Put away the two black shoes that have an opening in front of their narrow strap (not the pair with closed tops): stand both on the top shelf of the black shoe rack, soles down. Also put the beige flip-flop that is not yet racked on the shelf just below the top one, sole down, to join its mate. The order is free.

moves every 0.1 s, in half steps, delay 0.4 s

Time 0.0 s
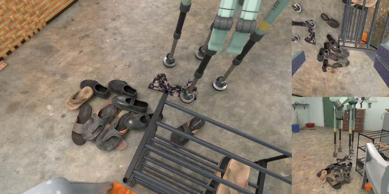C564 R534555311513599495470499404120e474546367

hold
R491514503496506501500
R479534504489514502478
R464552508484522501500
R456564510479526502500
R449574515479530502500
R449576515481530503500
R444580517481532503500e451554571
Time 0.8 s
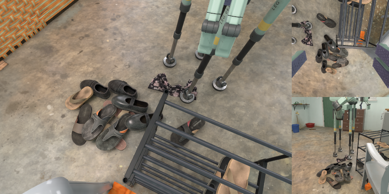C564 R531558312511599490466495406117e471548370

R442582518481532503500e457558572
R439584522486532501500
R437588525487532502500
R439586526490530500500
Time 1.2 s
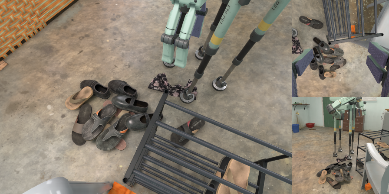C564 R521574315505596474447480418098e459557385

R438588530490532498500
R440588532492530499500e486566579
R441588532494530497500e493566574
R441586534494530497500e499566577
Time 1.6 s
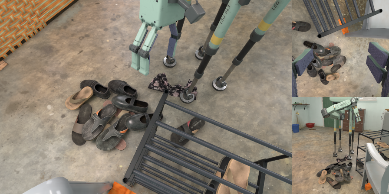C564 R506595320495592461428469438098e451570401

R443586537494530497500
R442588539496530497500
R445590537497528495500
R444588539497528495500
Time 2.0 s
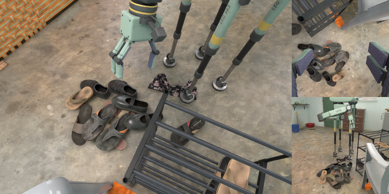C564 R493614327487590458415468458098e448584418

R446586539499530496500
R446588541499530496500
R448586542496528497500
R446590543496530497500e543560565
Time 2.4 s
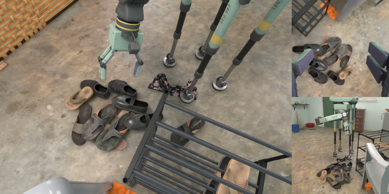C564 R481633334481589458407470478098e451598436

R448590542497530495500
R448590544497530495500
R448586544499528496500
R448588544499530496500
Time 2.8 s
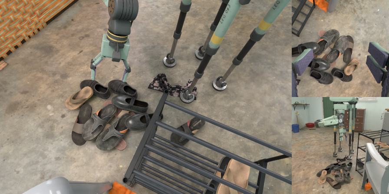C564 R471650342476589461404472497098e458610451

R450586542496530497500
R452588542496530497500
R450590544496530497500
R450586544496528497500
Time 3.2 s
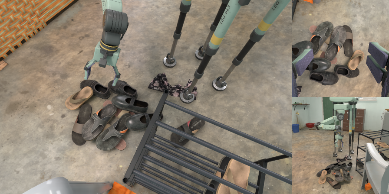C564 R459670352471589465405476519098e468621463

R450588544496530497500
R451592546496530497500
R452588544496530497500
R452586544496530497500
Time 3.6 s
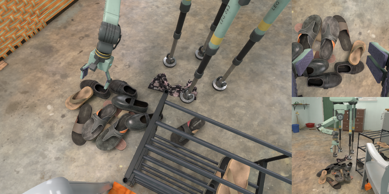C564 R447691362465589470412480543098e478630469

R452588544496530497500
R452586542496530499500
R454586543498530500500
R458580539498526498500
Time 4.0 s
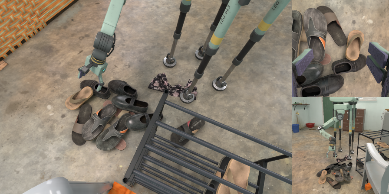C564 R436711372461589476424483562098e486638471

R463568534498522500500
R476544522498516500500
R490514508
R498500502
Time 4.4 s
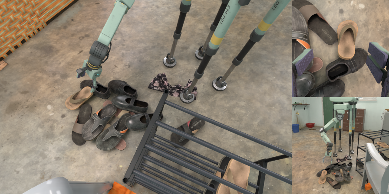C564 R426730381458589483439486578098e492647468

hold
R500500500
R496522501
R489556504498502500500
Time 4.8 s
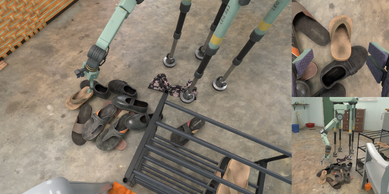C564 R422738385457589486446488583098e494651465

R483584503496502497500
R481596505
R483594505496500499500
R487576502
R490560500
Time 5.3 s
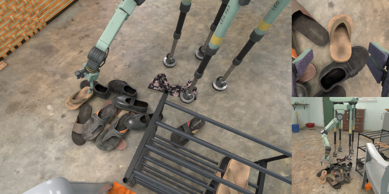C564 R421744385457589486447488584098e494653462

R494548501
R496530501
R498514500
hold
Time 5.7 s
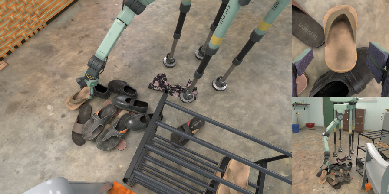C564 R418761386459590484447490584098e493658453

R500500502500502500460
R500500500500500500460
R500500500500500500460
R500500500502500500460
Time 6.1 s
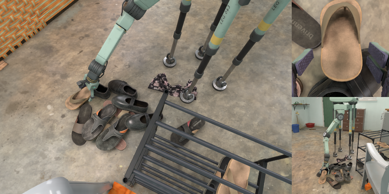C564 R416770386458590484447491584098e492660447

R500500500500500500465
R500500500500500500500
hold
hold
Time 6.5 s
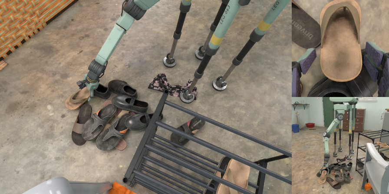C564 R416770386458589484447490584085e492660447

hold
hold
R500498500
R500490500e500490500
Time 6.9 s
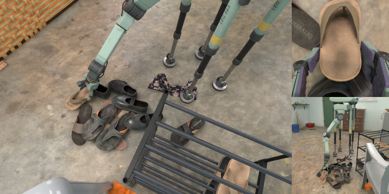C564 R416770386458589484447490584073e492660447

R500474500e500474500
R500458500e500460502
R500450500e501456506
R500452500e501458506
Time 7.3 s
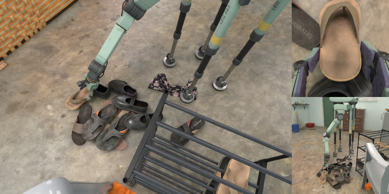C564 R416770386458590484447490584072e492660447

R500456500e502460502
R500460500e500460500
R500460500e500460500
R500460500e500460500
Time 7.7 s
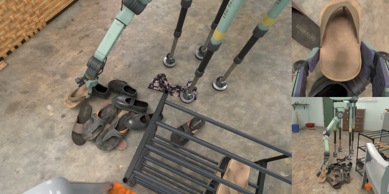C564 R416760387458590484447490584072e493653448

R500460498e500460498
R500470500e499462492
R500482500e500472490
hold
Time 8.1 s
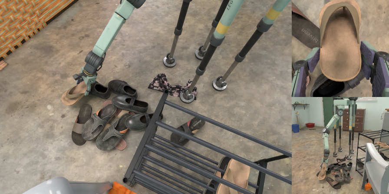C564 R416751386458590484447490584072e493644449

hold
hold
hold
R528484503496494499500
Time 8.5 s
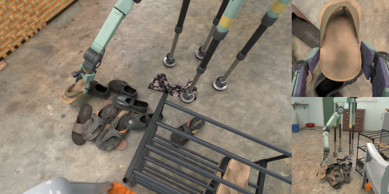C564 R416746386458590484447490584072e492636447

R558470506490486498500
R578458506489480496500
R591452502489478494500
R600446499487476492500e512448581
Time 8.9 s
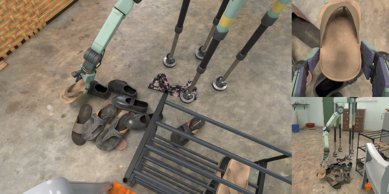C564 R417746386459590484446490584072e492636447

R598446497488474488500e495438572
R598446495492474486500e501446561
R597444491493474484500e507454550
R598440487495474485500e495448542
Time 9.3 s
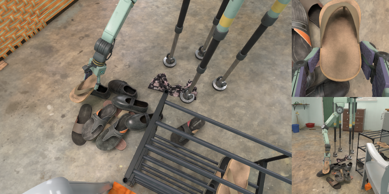C564 R434736387463589471435498576072e500632463

R594440484495474483500e476442532
R593440480497474483500e465442524
R594438476499474482500e459444515
R592438474501474482500
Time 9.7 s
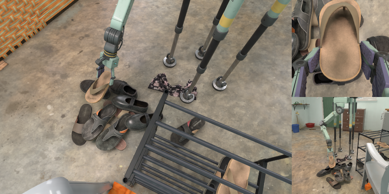C564 R455724386478589460422509562072e503621477

R588436471501476482500
R587436469503478482500
R589434467503476480500
R587434465505478481500
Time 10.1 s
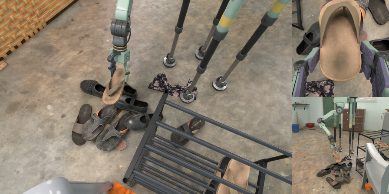C564 R473712382494590457415518549072e497610483

R586434462507478483500
R582434460507480485500
R581434455507480485500
R579436455506482487500
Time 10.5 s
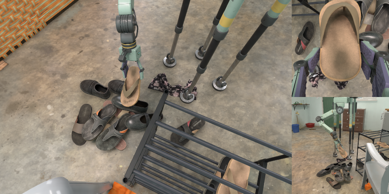C564 R494697375515590460410529533072e489603482

R580434451506484487500
R573436452506488491500
R574436448503488492500e459528411
R573438446503490494500e461530402
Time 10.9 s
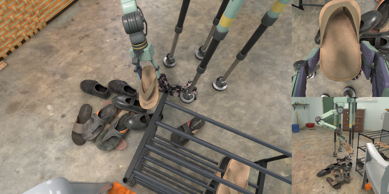C564 R511683366530590468410538522072e479602473

R571440444501492496500
R570440439498496500500
R569440433495498503500
R566448428492500509500
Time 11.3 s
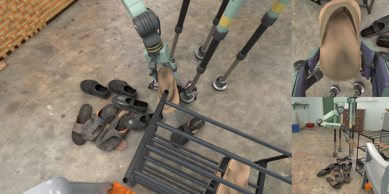C564 R526670357537589475411542515072e470608456

R562454424488504512500e517542369
R557464419483510515500e531538371
R552474414478514520500e539530373
R543490416476516522500
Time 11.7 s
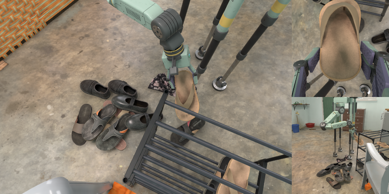C564 R541657344538589476410542512072e465617431

R532504422475518524500
R525516429477520524500e536500413
R520528432477520524500e524478409
R516538434475518524500e516460407
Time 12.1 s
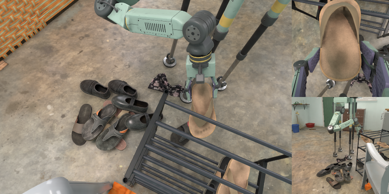C564 R555649324523590463406530514072e471625401

R512548433475518524500e517438395
R508558432477518524500e525402370
R502560429479518525500e544390364
R494554430482518521500e558414392
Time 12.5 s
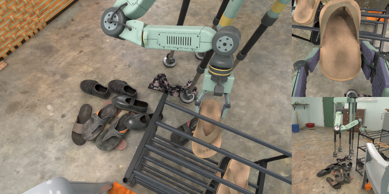C564 R560652311504586449404518523072e479624380

R489548437485514516500e558446427
R488538451490508510500e541460452
R488530467495504505500e526466468
R491524482e518470477
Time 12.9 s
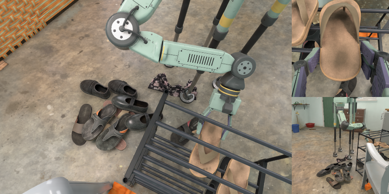C564 R562665294478574436407504536072e486607354

R495524491e518476481
R496516497e512486488
hold
hold
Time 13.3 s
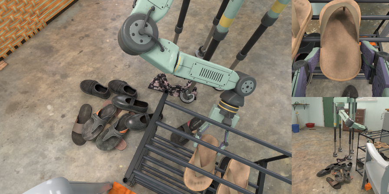C564 R560673285470568433409501542072e496597342

hold
R498502502502500502524
hold
hold
R500500500500500500500
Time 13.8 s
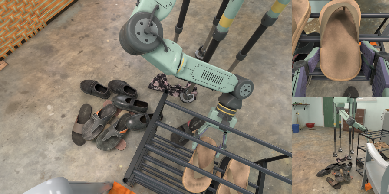C564 R560676284470567433409501541072e498594339

hold
hold
R505492509
R514478527498500500500e503488494
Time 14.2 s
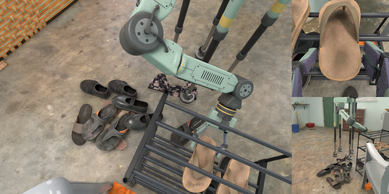C564 R560676284470568433409500541088e498594339

R520468538e509470485
R521468542e513468482
R514478533e508482489
R507488517e505492495
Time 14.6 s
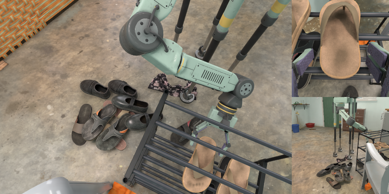C564 R560675285470568433409500541096e498594339

hold
hold
hold
R507512528503504494500e509492494
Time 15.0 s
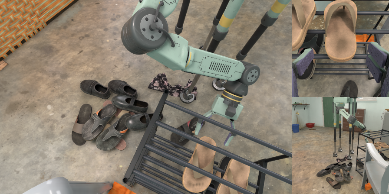C564 R564669293470567432409501541096e500589337

R510526557506508489460e513500494
R504544572508514487460e503528507
R490562578510518488460e492554521
R475574571510522490460e485560530
R463578560512524492460e478554533
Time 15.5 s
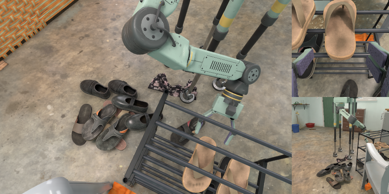C564 R565670296470568433409502542096e502588336

R454580553512524492462e475548536
R451582546509524494500e473544538
R448584542509524495500e477542539
R446586539509524495500e481542537
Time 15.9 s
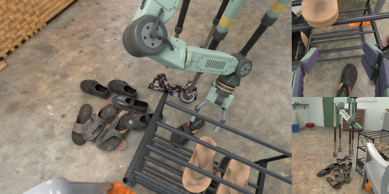C564 R563682311469575442416507554076e501597339

R447586537509526497500e487542536
R447586535508528499500
R449588536510530502500
R449588538509530504500
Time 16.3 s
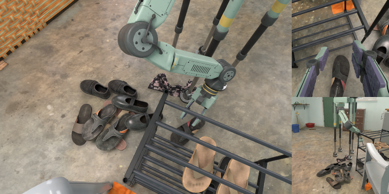C564 R552700322463580453428506569040e496607347

R451586536509530504500
R453582534510530502500
R458574531508526501500
R467558525506520501500
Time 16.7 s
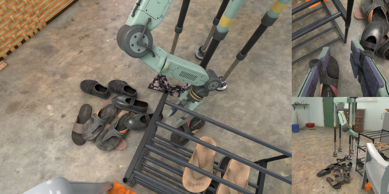C564 R541719330455583467443502582039e494617356

R481534515504512501500
R495510505
hold
hold
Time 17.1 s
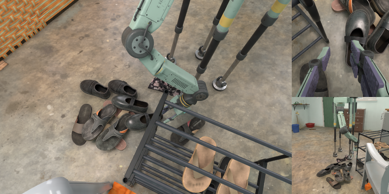C564 R531736337448583483462495593039e496626364

hold
hold
R495536503502500500500e520512500
R493572505
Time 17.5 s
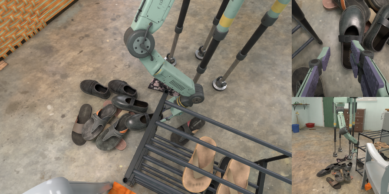C564 R529741339447584487467493594039e497629365

R490594508502498500500
R489596506
R487584504
R486568501
R486552500
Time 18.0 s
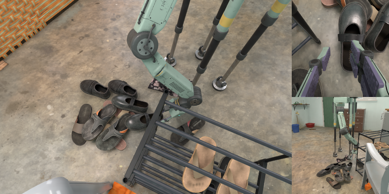C564 R528749339446583488468492594039e501632366

R490542498
R496522499
hold
R500500500
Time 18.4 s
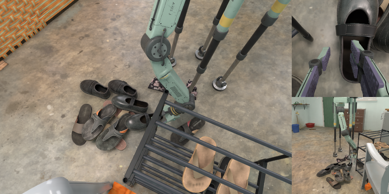C564 R525765340446583488467492594039e514640371

R500500500500500500461
hold
hold
hold
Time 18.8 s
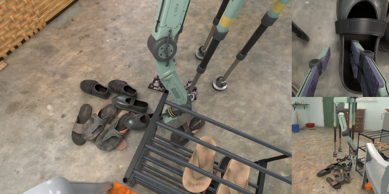C564 R523772340446583488467492594039e519643373

hold
hold
hold
hold
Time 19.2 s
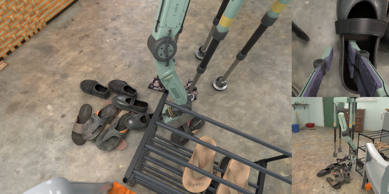C564 R523772340446583488467492594023e519643373

hold
hold
hold
hold
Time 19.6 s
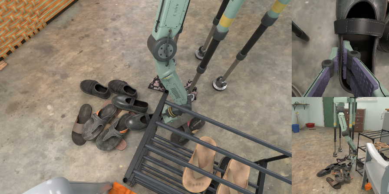C564 R523772340446583488467492594006e519643373

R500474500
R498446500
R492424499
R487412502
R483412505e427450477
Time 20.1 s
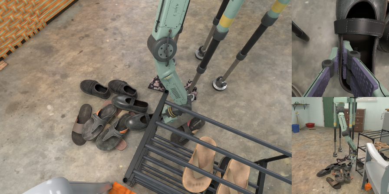C564 R523772340446583488467492594005e519643373

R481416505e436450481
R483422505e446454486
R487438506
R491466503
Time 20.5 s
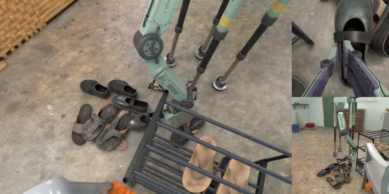C564 R522757341447584488466493594009e503635370

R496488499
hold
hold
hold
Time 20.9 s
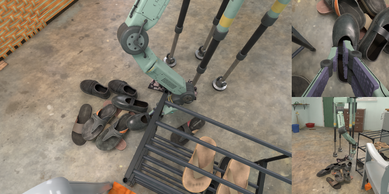C564 R519741342447584488466492594009e491625367

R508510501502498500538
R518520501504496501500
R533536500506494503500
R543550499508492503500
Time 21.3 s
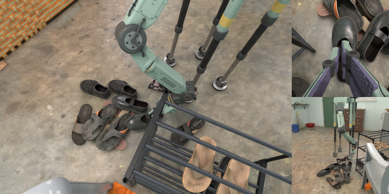C564 R518740342446583488467492594000e490624367

R542568501508490503500
R532580502506490501500
R510576502504494501500
R489568502
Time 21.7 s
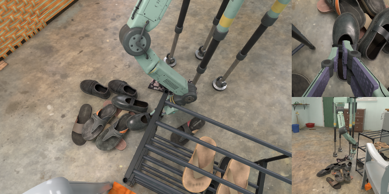C564 R522744342446583489464489593011e495628366

R484556501
R486548501
R487540502
R489534502
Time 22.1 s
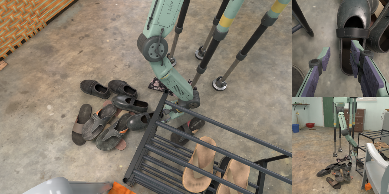C564 R528758342445583490460484590038e511638368

R496520501
hold
R500500498
R500500500498500500462
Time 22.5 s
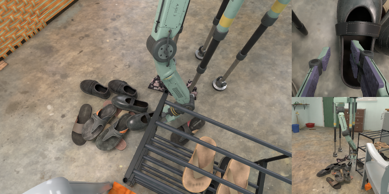C564 R525771342444582490459483590038e519642372

hold
R500500500500500500500
hold
hold
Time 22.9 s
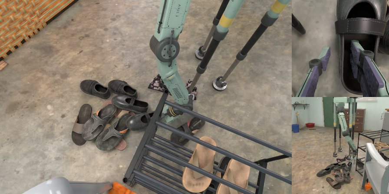C564 R524773343445583490459484590038e521644373

hold
hold
hold
hold
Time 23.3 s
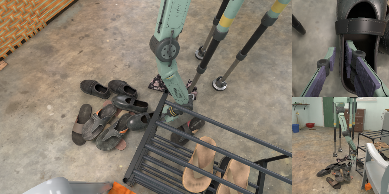C564 R524773343445583489459484590014e521644373

hold
hold
hold
R500474500
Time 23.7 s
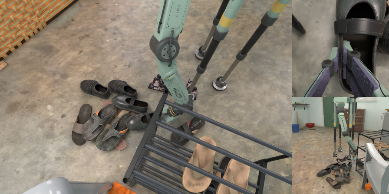C564 R524773343445583490459484590006e521644373

R498446500
R492424501
R489414504e424452470
R484408507e426446473
R480412509e432450480
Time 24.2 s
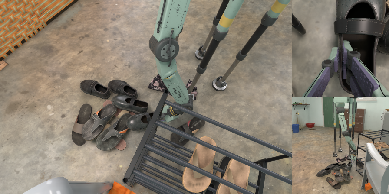C564 R524772343445583489459484590005e519643373

R480424509e445456488
R484438507e459464491
R491464505
R498488502
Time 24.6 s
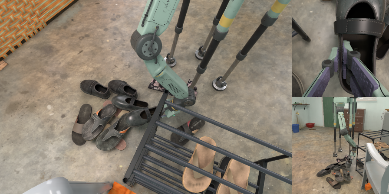C564 R522754344446583489459485590005e501632367

hold
hold
R491468496498494498500
R479436494497488495500
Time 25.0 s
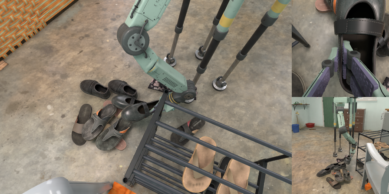C564 R519741345445583489459485590005e492625365

R467412490497486493500e422438515
R465402490497484493500e417436532
R466396486497484495500e422424529
R466394486497482495500e432410516
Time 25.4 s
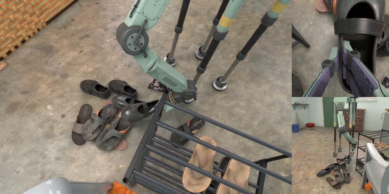C564 R519739345446583488458485589005e490623365

R468396486497484495500e441404512
R470396485497486495500e449400513
R470394485499486496500e454394518
R473394483499486494500e459388523
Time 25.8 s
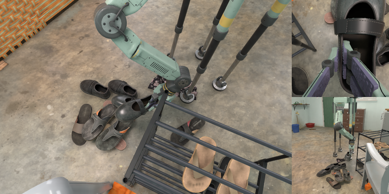C564 R512718343453586480446490584005e472607370

R475396483499488496500e470388523
R477392482498488498500e475388528
R481394480498490498500e487390528
R483396479498492498500e495384528
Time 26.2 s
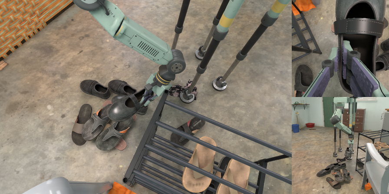C564 R505695340460588473436495577005e461585373

R488394478498492498500e494402546
R492394476498492500500e494428556
R496392475498494500500e493448562
R503394472498494502500e492466555
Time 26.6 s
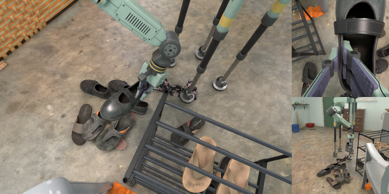C564 R500672336466589469430498571005e455561380

R507394471498494502500e494474548
R511396470496494501500e495486538
R520398465496492501500e494502523
R527404462496490499500e496504509
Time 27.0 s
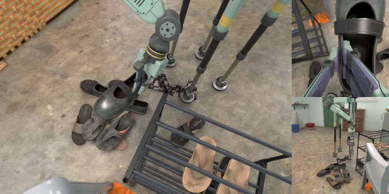C564 R499652332470589467426500567005e454543391

R541408454496488499500e507488483
R551416450496488499500e517474460
R567430443496486497500e521480439
R574448440499486496500e518514422
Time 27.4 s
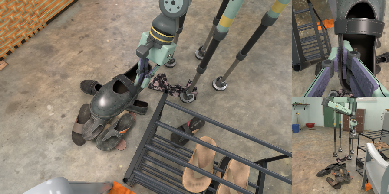C564 R501628325471589464423501564005e453539400

R582464437501486496500e525524407
R588476436501488494500
R590486437501488494500
R590494439503488494500
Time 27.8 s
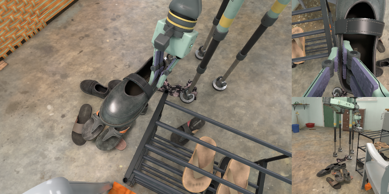C564 R512608314477589460417504556005e456536392

R590502437503488494500
R590508437503488494500
R592518437503488494500
R585526442503490496500
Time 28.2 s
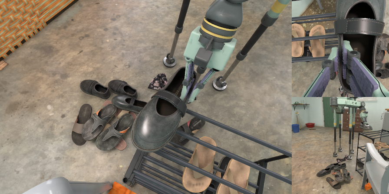C564 R531602300485590460412507548005e463539372

R573534452501492496500
R560542460501494496500
R535540474500496498500
R514536488
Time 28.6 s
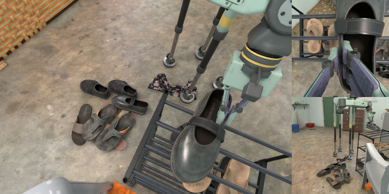C564 R551604287492592462409509540005e477542353

R503532496
R502528500
R500516500
hold
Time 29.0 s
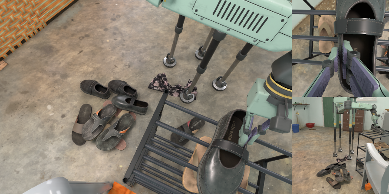C564 R563612278496593464407510536005e487548343

R498498500500500500500
hold
R500500500500500500530
hold
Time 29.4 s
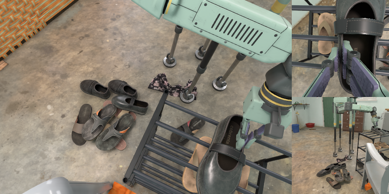C564 R565618277496593464407510536005e488550342

hold
hold
hold
hold
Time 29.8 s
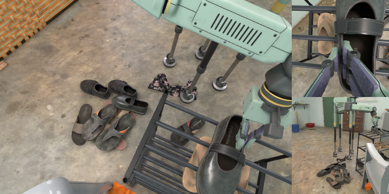C564 R564618277496593464407510536005e487551342

R500496502
R499468508
R500440514
R499428518
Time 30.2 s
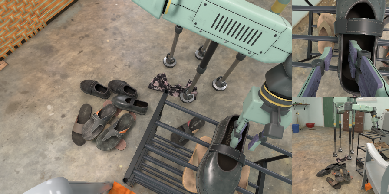C564 R564618277496593464407510536036e487551342

R499432516
R498456510
R499486504
hold
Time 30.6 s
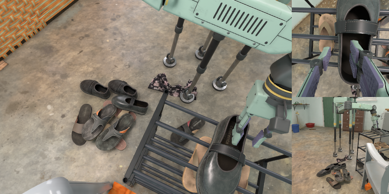C564 R564614279496593464407510536036e487547343

hold
R473498516496506501500
R441496534494514501508
R419496547492520501500
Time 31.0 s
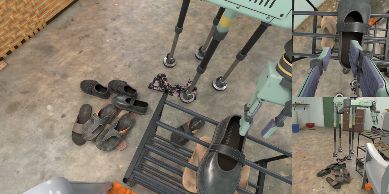C564 R564602281496593464407510536036e486542345

R410500551492522501500
R405506554494522501500
R405510556496522501500
R402514558494522501500
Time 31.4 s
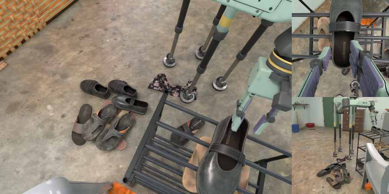C564 R560602284495592462408510538036e481541349

R404518558496522501500
R409526555498524502500
R409532555498524502500
R413540556498522502500
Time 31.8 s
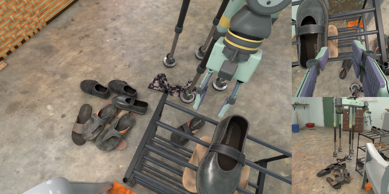C564 R538603297487590458416513553044e467539366

R415550558498522502500
R425558556498524500500
R430564553500524498500
R436576552500522498500
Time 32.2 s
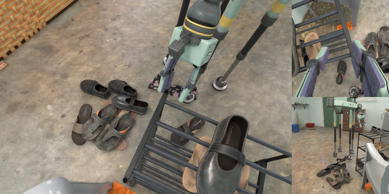C564 R518608309480588457427515566044e456542385

R445582549500522498500
R457588547502522498500
R464594544502520498500
R475598540502520498500
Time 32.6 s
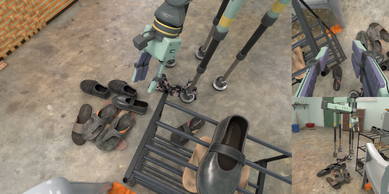C564 R501620321473588460439517578044e450548403

R481600537502520498500
R489602537504520501500e500566500
R496604536504520501500e506568489
R502604533502520500500e512578488
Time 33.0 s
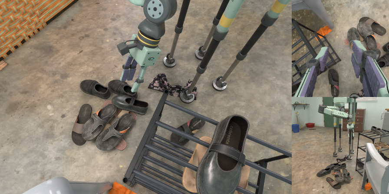C564 R491639331469588465452517586044e448560413

R509604530502520502500e514584488
R513606531504520503500e521588483
R515604529504520503500e524582482
R519606530503520505500
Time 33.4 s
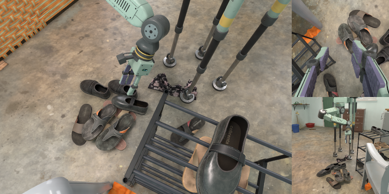C564 R488662339464589472466515593044e448575414

R523604529505520505500
R528602527505522505500
R530600528505522507500e545580473
R534604528505522509500e550572458
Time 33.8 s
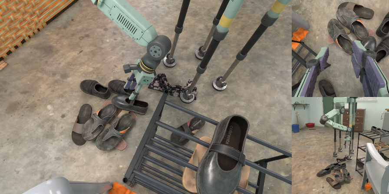C564 R490685346459589480480513597044e452593411

R532600528505522509500e554568459
R536598529507524507500e562572468
R536596527506524509500e571574478
R534584524506522509500e570564486
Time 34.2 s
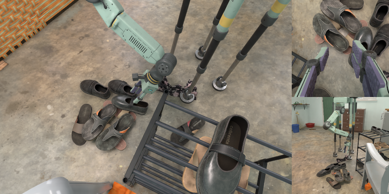C564 R496708352452587490496509599044e461612407

R529566521505518507500
R516534511504510503500
R506510503
hold
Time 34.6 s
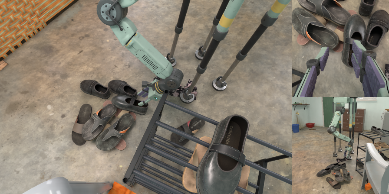C564 R502727357446584501510505599044e475628399

hold
R487534502500502500500
R477570504500504500500
R473590503500504500500e537524488
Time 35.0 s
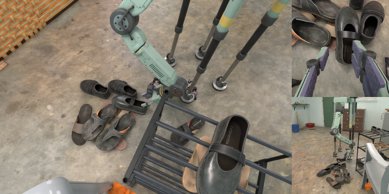C564 R507738360443582510521503598044e483635398

R473594503498504500500e543526485
R475584502e543524487
R482566501e536520490
R486552501e532516491
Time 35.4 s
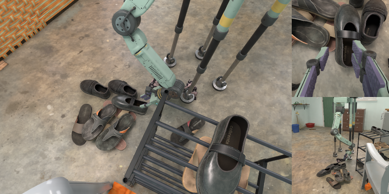C564 R504746361443582511522503597044e486637398

R489540502
R494522501
hold
hold
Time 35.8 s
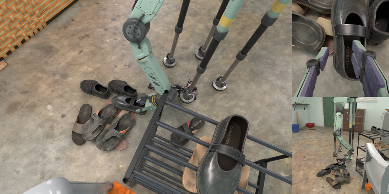C564 R499764361443581512524503597044e496643395

R500498500500500500460
R500500500500500500460
R500500500500500500460
R500500500500500500462
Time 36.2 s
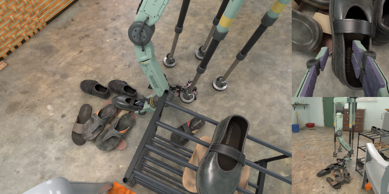C564 R498769362443582511524503597044e500645394

hold
hold
hold
hold
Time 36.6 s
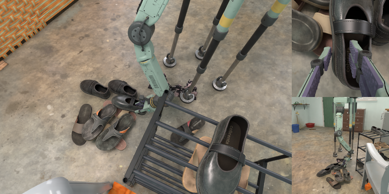C564 R498769362443582511524503597030e500644394

hold
hold
hold
hold
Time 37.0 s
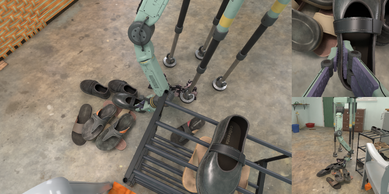C564 R498769362443582511524504597007e500644394

R500474500
R500446500
R496426497
R497416493
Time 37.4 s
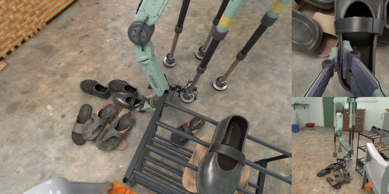C564 R498769362444582511524503597005e500644394

R495408491
R496410489
R496424489
R497438491
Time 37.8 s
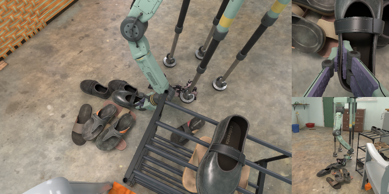C564 R498760362444582511524504597005e491640396

R499466496
R498488498
hold
hold
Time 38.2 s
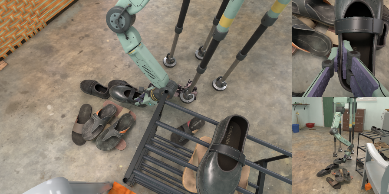C564 R497741359444582511524504597005e479632397

R494470491498492498500
R483438481495482493500
R477416471494474491500
R476406465494470491500
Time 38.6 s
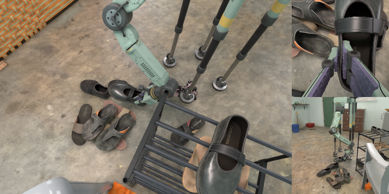C564 R496737359444582511524503597005e477630397

R478398464495470493500e440410497
R480396464497470493500
R486396465499472496500
R488398467501474496500
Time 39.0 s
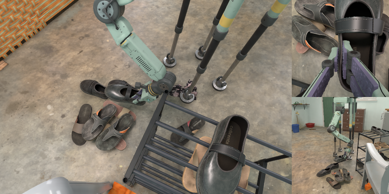C564 R494728356446584504516505599005e468621399

R491396470500476498500e465410502
R493394472500476498500e472406499
R494396475500478500500e480412500
R496394475500480500500e480410509
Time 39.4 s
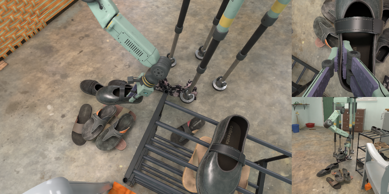C564 R490704348453588488491509599005e457601400

R498394477500480500500e488412508
R500394478500480502500e490408508
R504394476500480502500
R507394475500480502500e502412511
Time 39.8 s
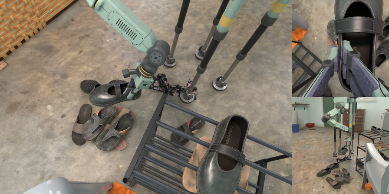C564 R488681342458589480473509596005e450582401

R509396473500480502500e506408511
R513398472500478500500e512412514
R520398469500478500500e516416511
R524400466498478502500e512446512
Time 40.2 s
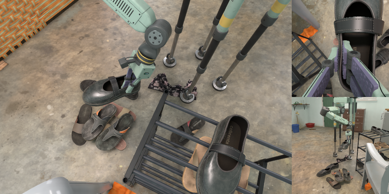C564 R488658337462589474459510591005e449562403

R533404461498476502500e507474507
R539408454500474500500e507476495
R550418448500474500500e505492472
R559430443500474500500e502512452
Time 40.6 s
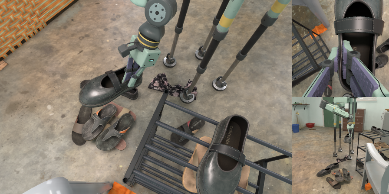C564 R491635331467589468445510583005e451543406

R568444437500472498500
R575456434502472498500
R579472433502474498500
R583484431500474498500
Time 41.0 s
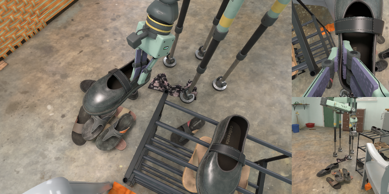C564 R500616321474589463431510571005e453538404

R585498432500476498500
R583510435502478498500
R571526444502480498500
R554536457500484500500
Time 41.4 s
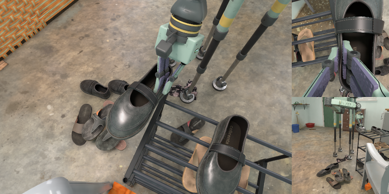C564 R514607309483590461419510558005e456538388

R535538474
R514534490498496500500
R502532498
R500528500
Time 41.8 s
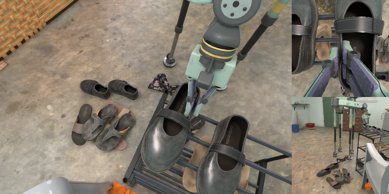C564 R533608294492592461410510542005e464541369

R500514500
R500504500
hold
hold
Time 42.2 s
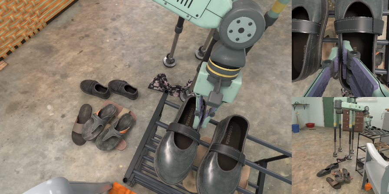C564 R538616290494591460408510537005e467546363

R500504502500500500530
hold
hold
hold
hold
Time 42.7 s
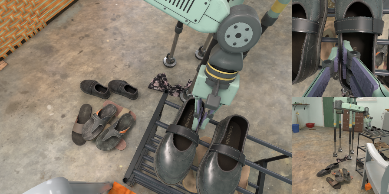C564 R538618290494592460408510537005e467547363

hold
hold
hold
R500484502
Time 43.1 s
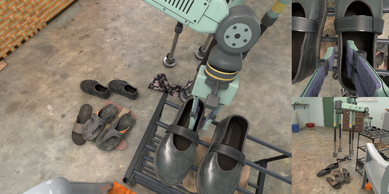C564 R538619290494592460408511537021e467547363

R500456510
R499430516500500500540
R498416520500500500540
R499410516500500500540
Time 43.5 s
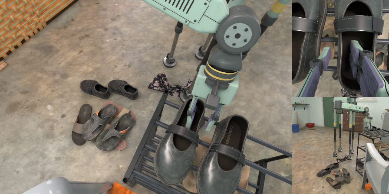C564 R538619290494592460408510537036e467547363

R501404508500500500540
R502412502500500500540e504490503
R500422500502500500540e501504496
R500448498502500500540e503498496
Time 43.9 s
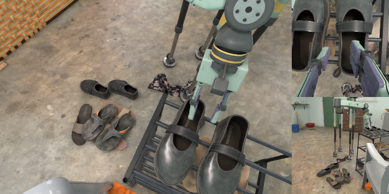C564 R538605293494591460408511537043e466540367

R500476498500500500540
R500496500500500500534
hold
hold
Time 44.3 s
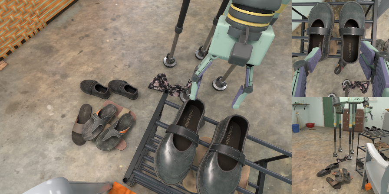C564 R538588294495591460408511537073e466536369

hold
hold
hold
hold
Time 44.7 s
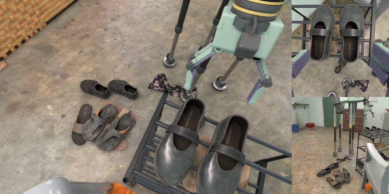C564 R538583294495592460408511537108e467535369

hold
hold
hold
hold
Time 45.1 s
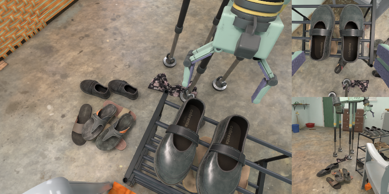C564 R538583294495592460408511537120e467535369

hold
hold
hold
hold
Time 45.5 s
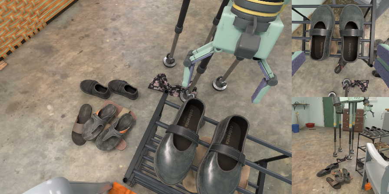C564 R538583294495592460408511537120e467535369

done
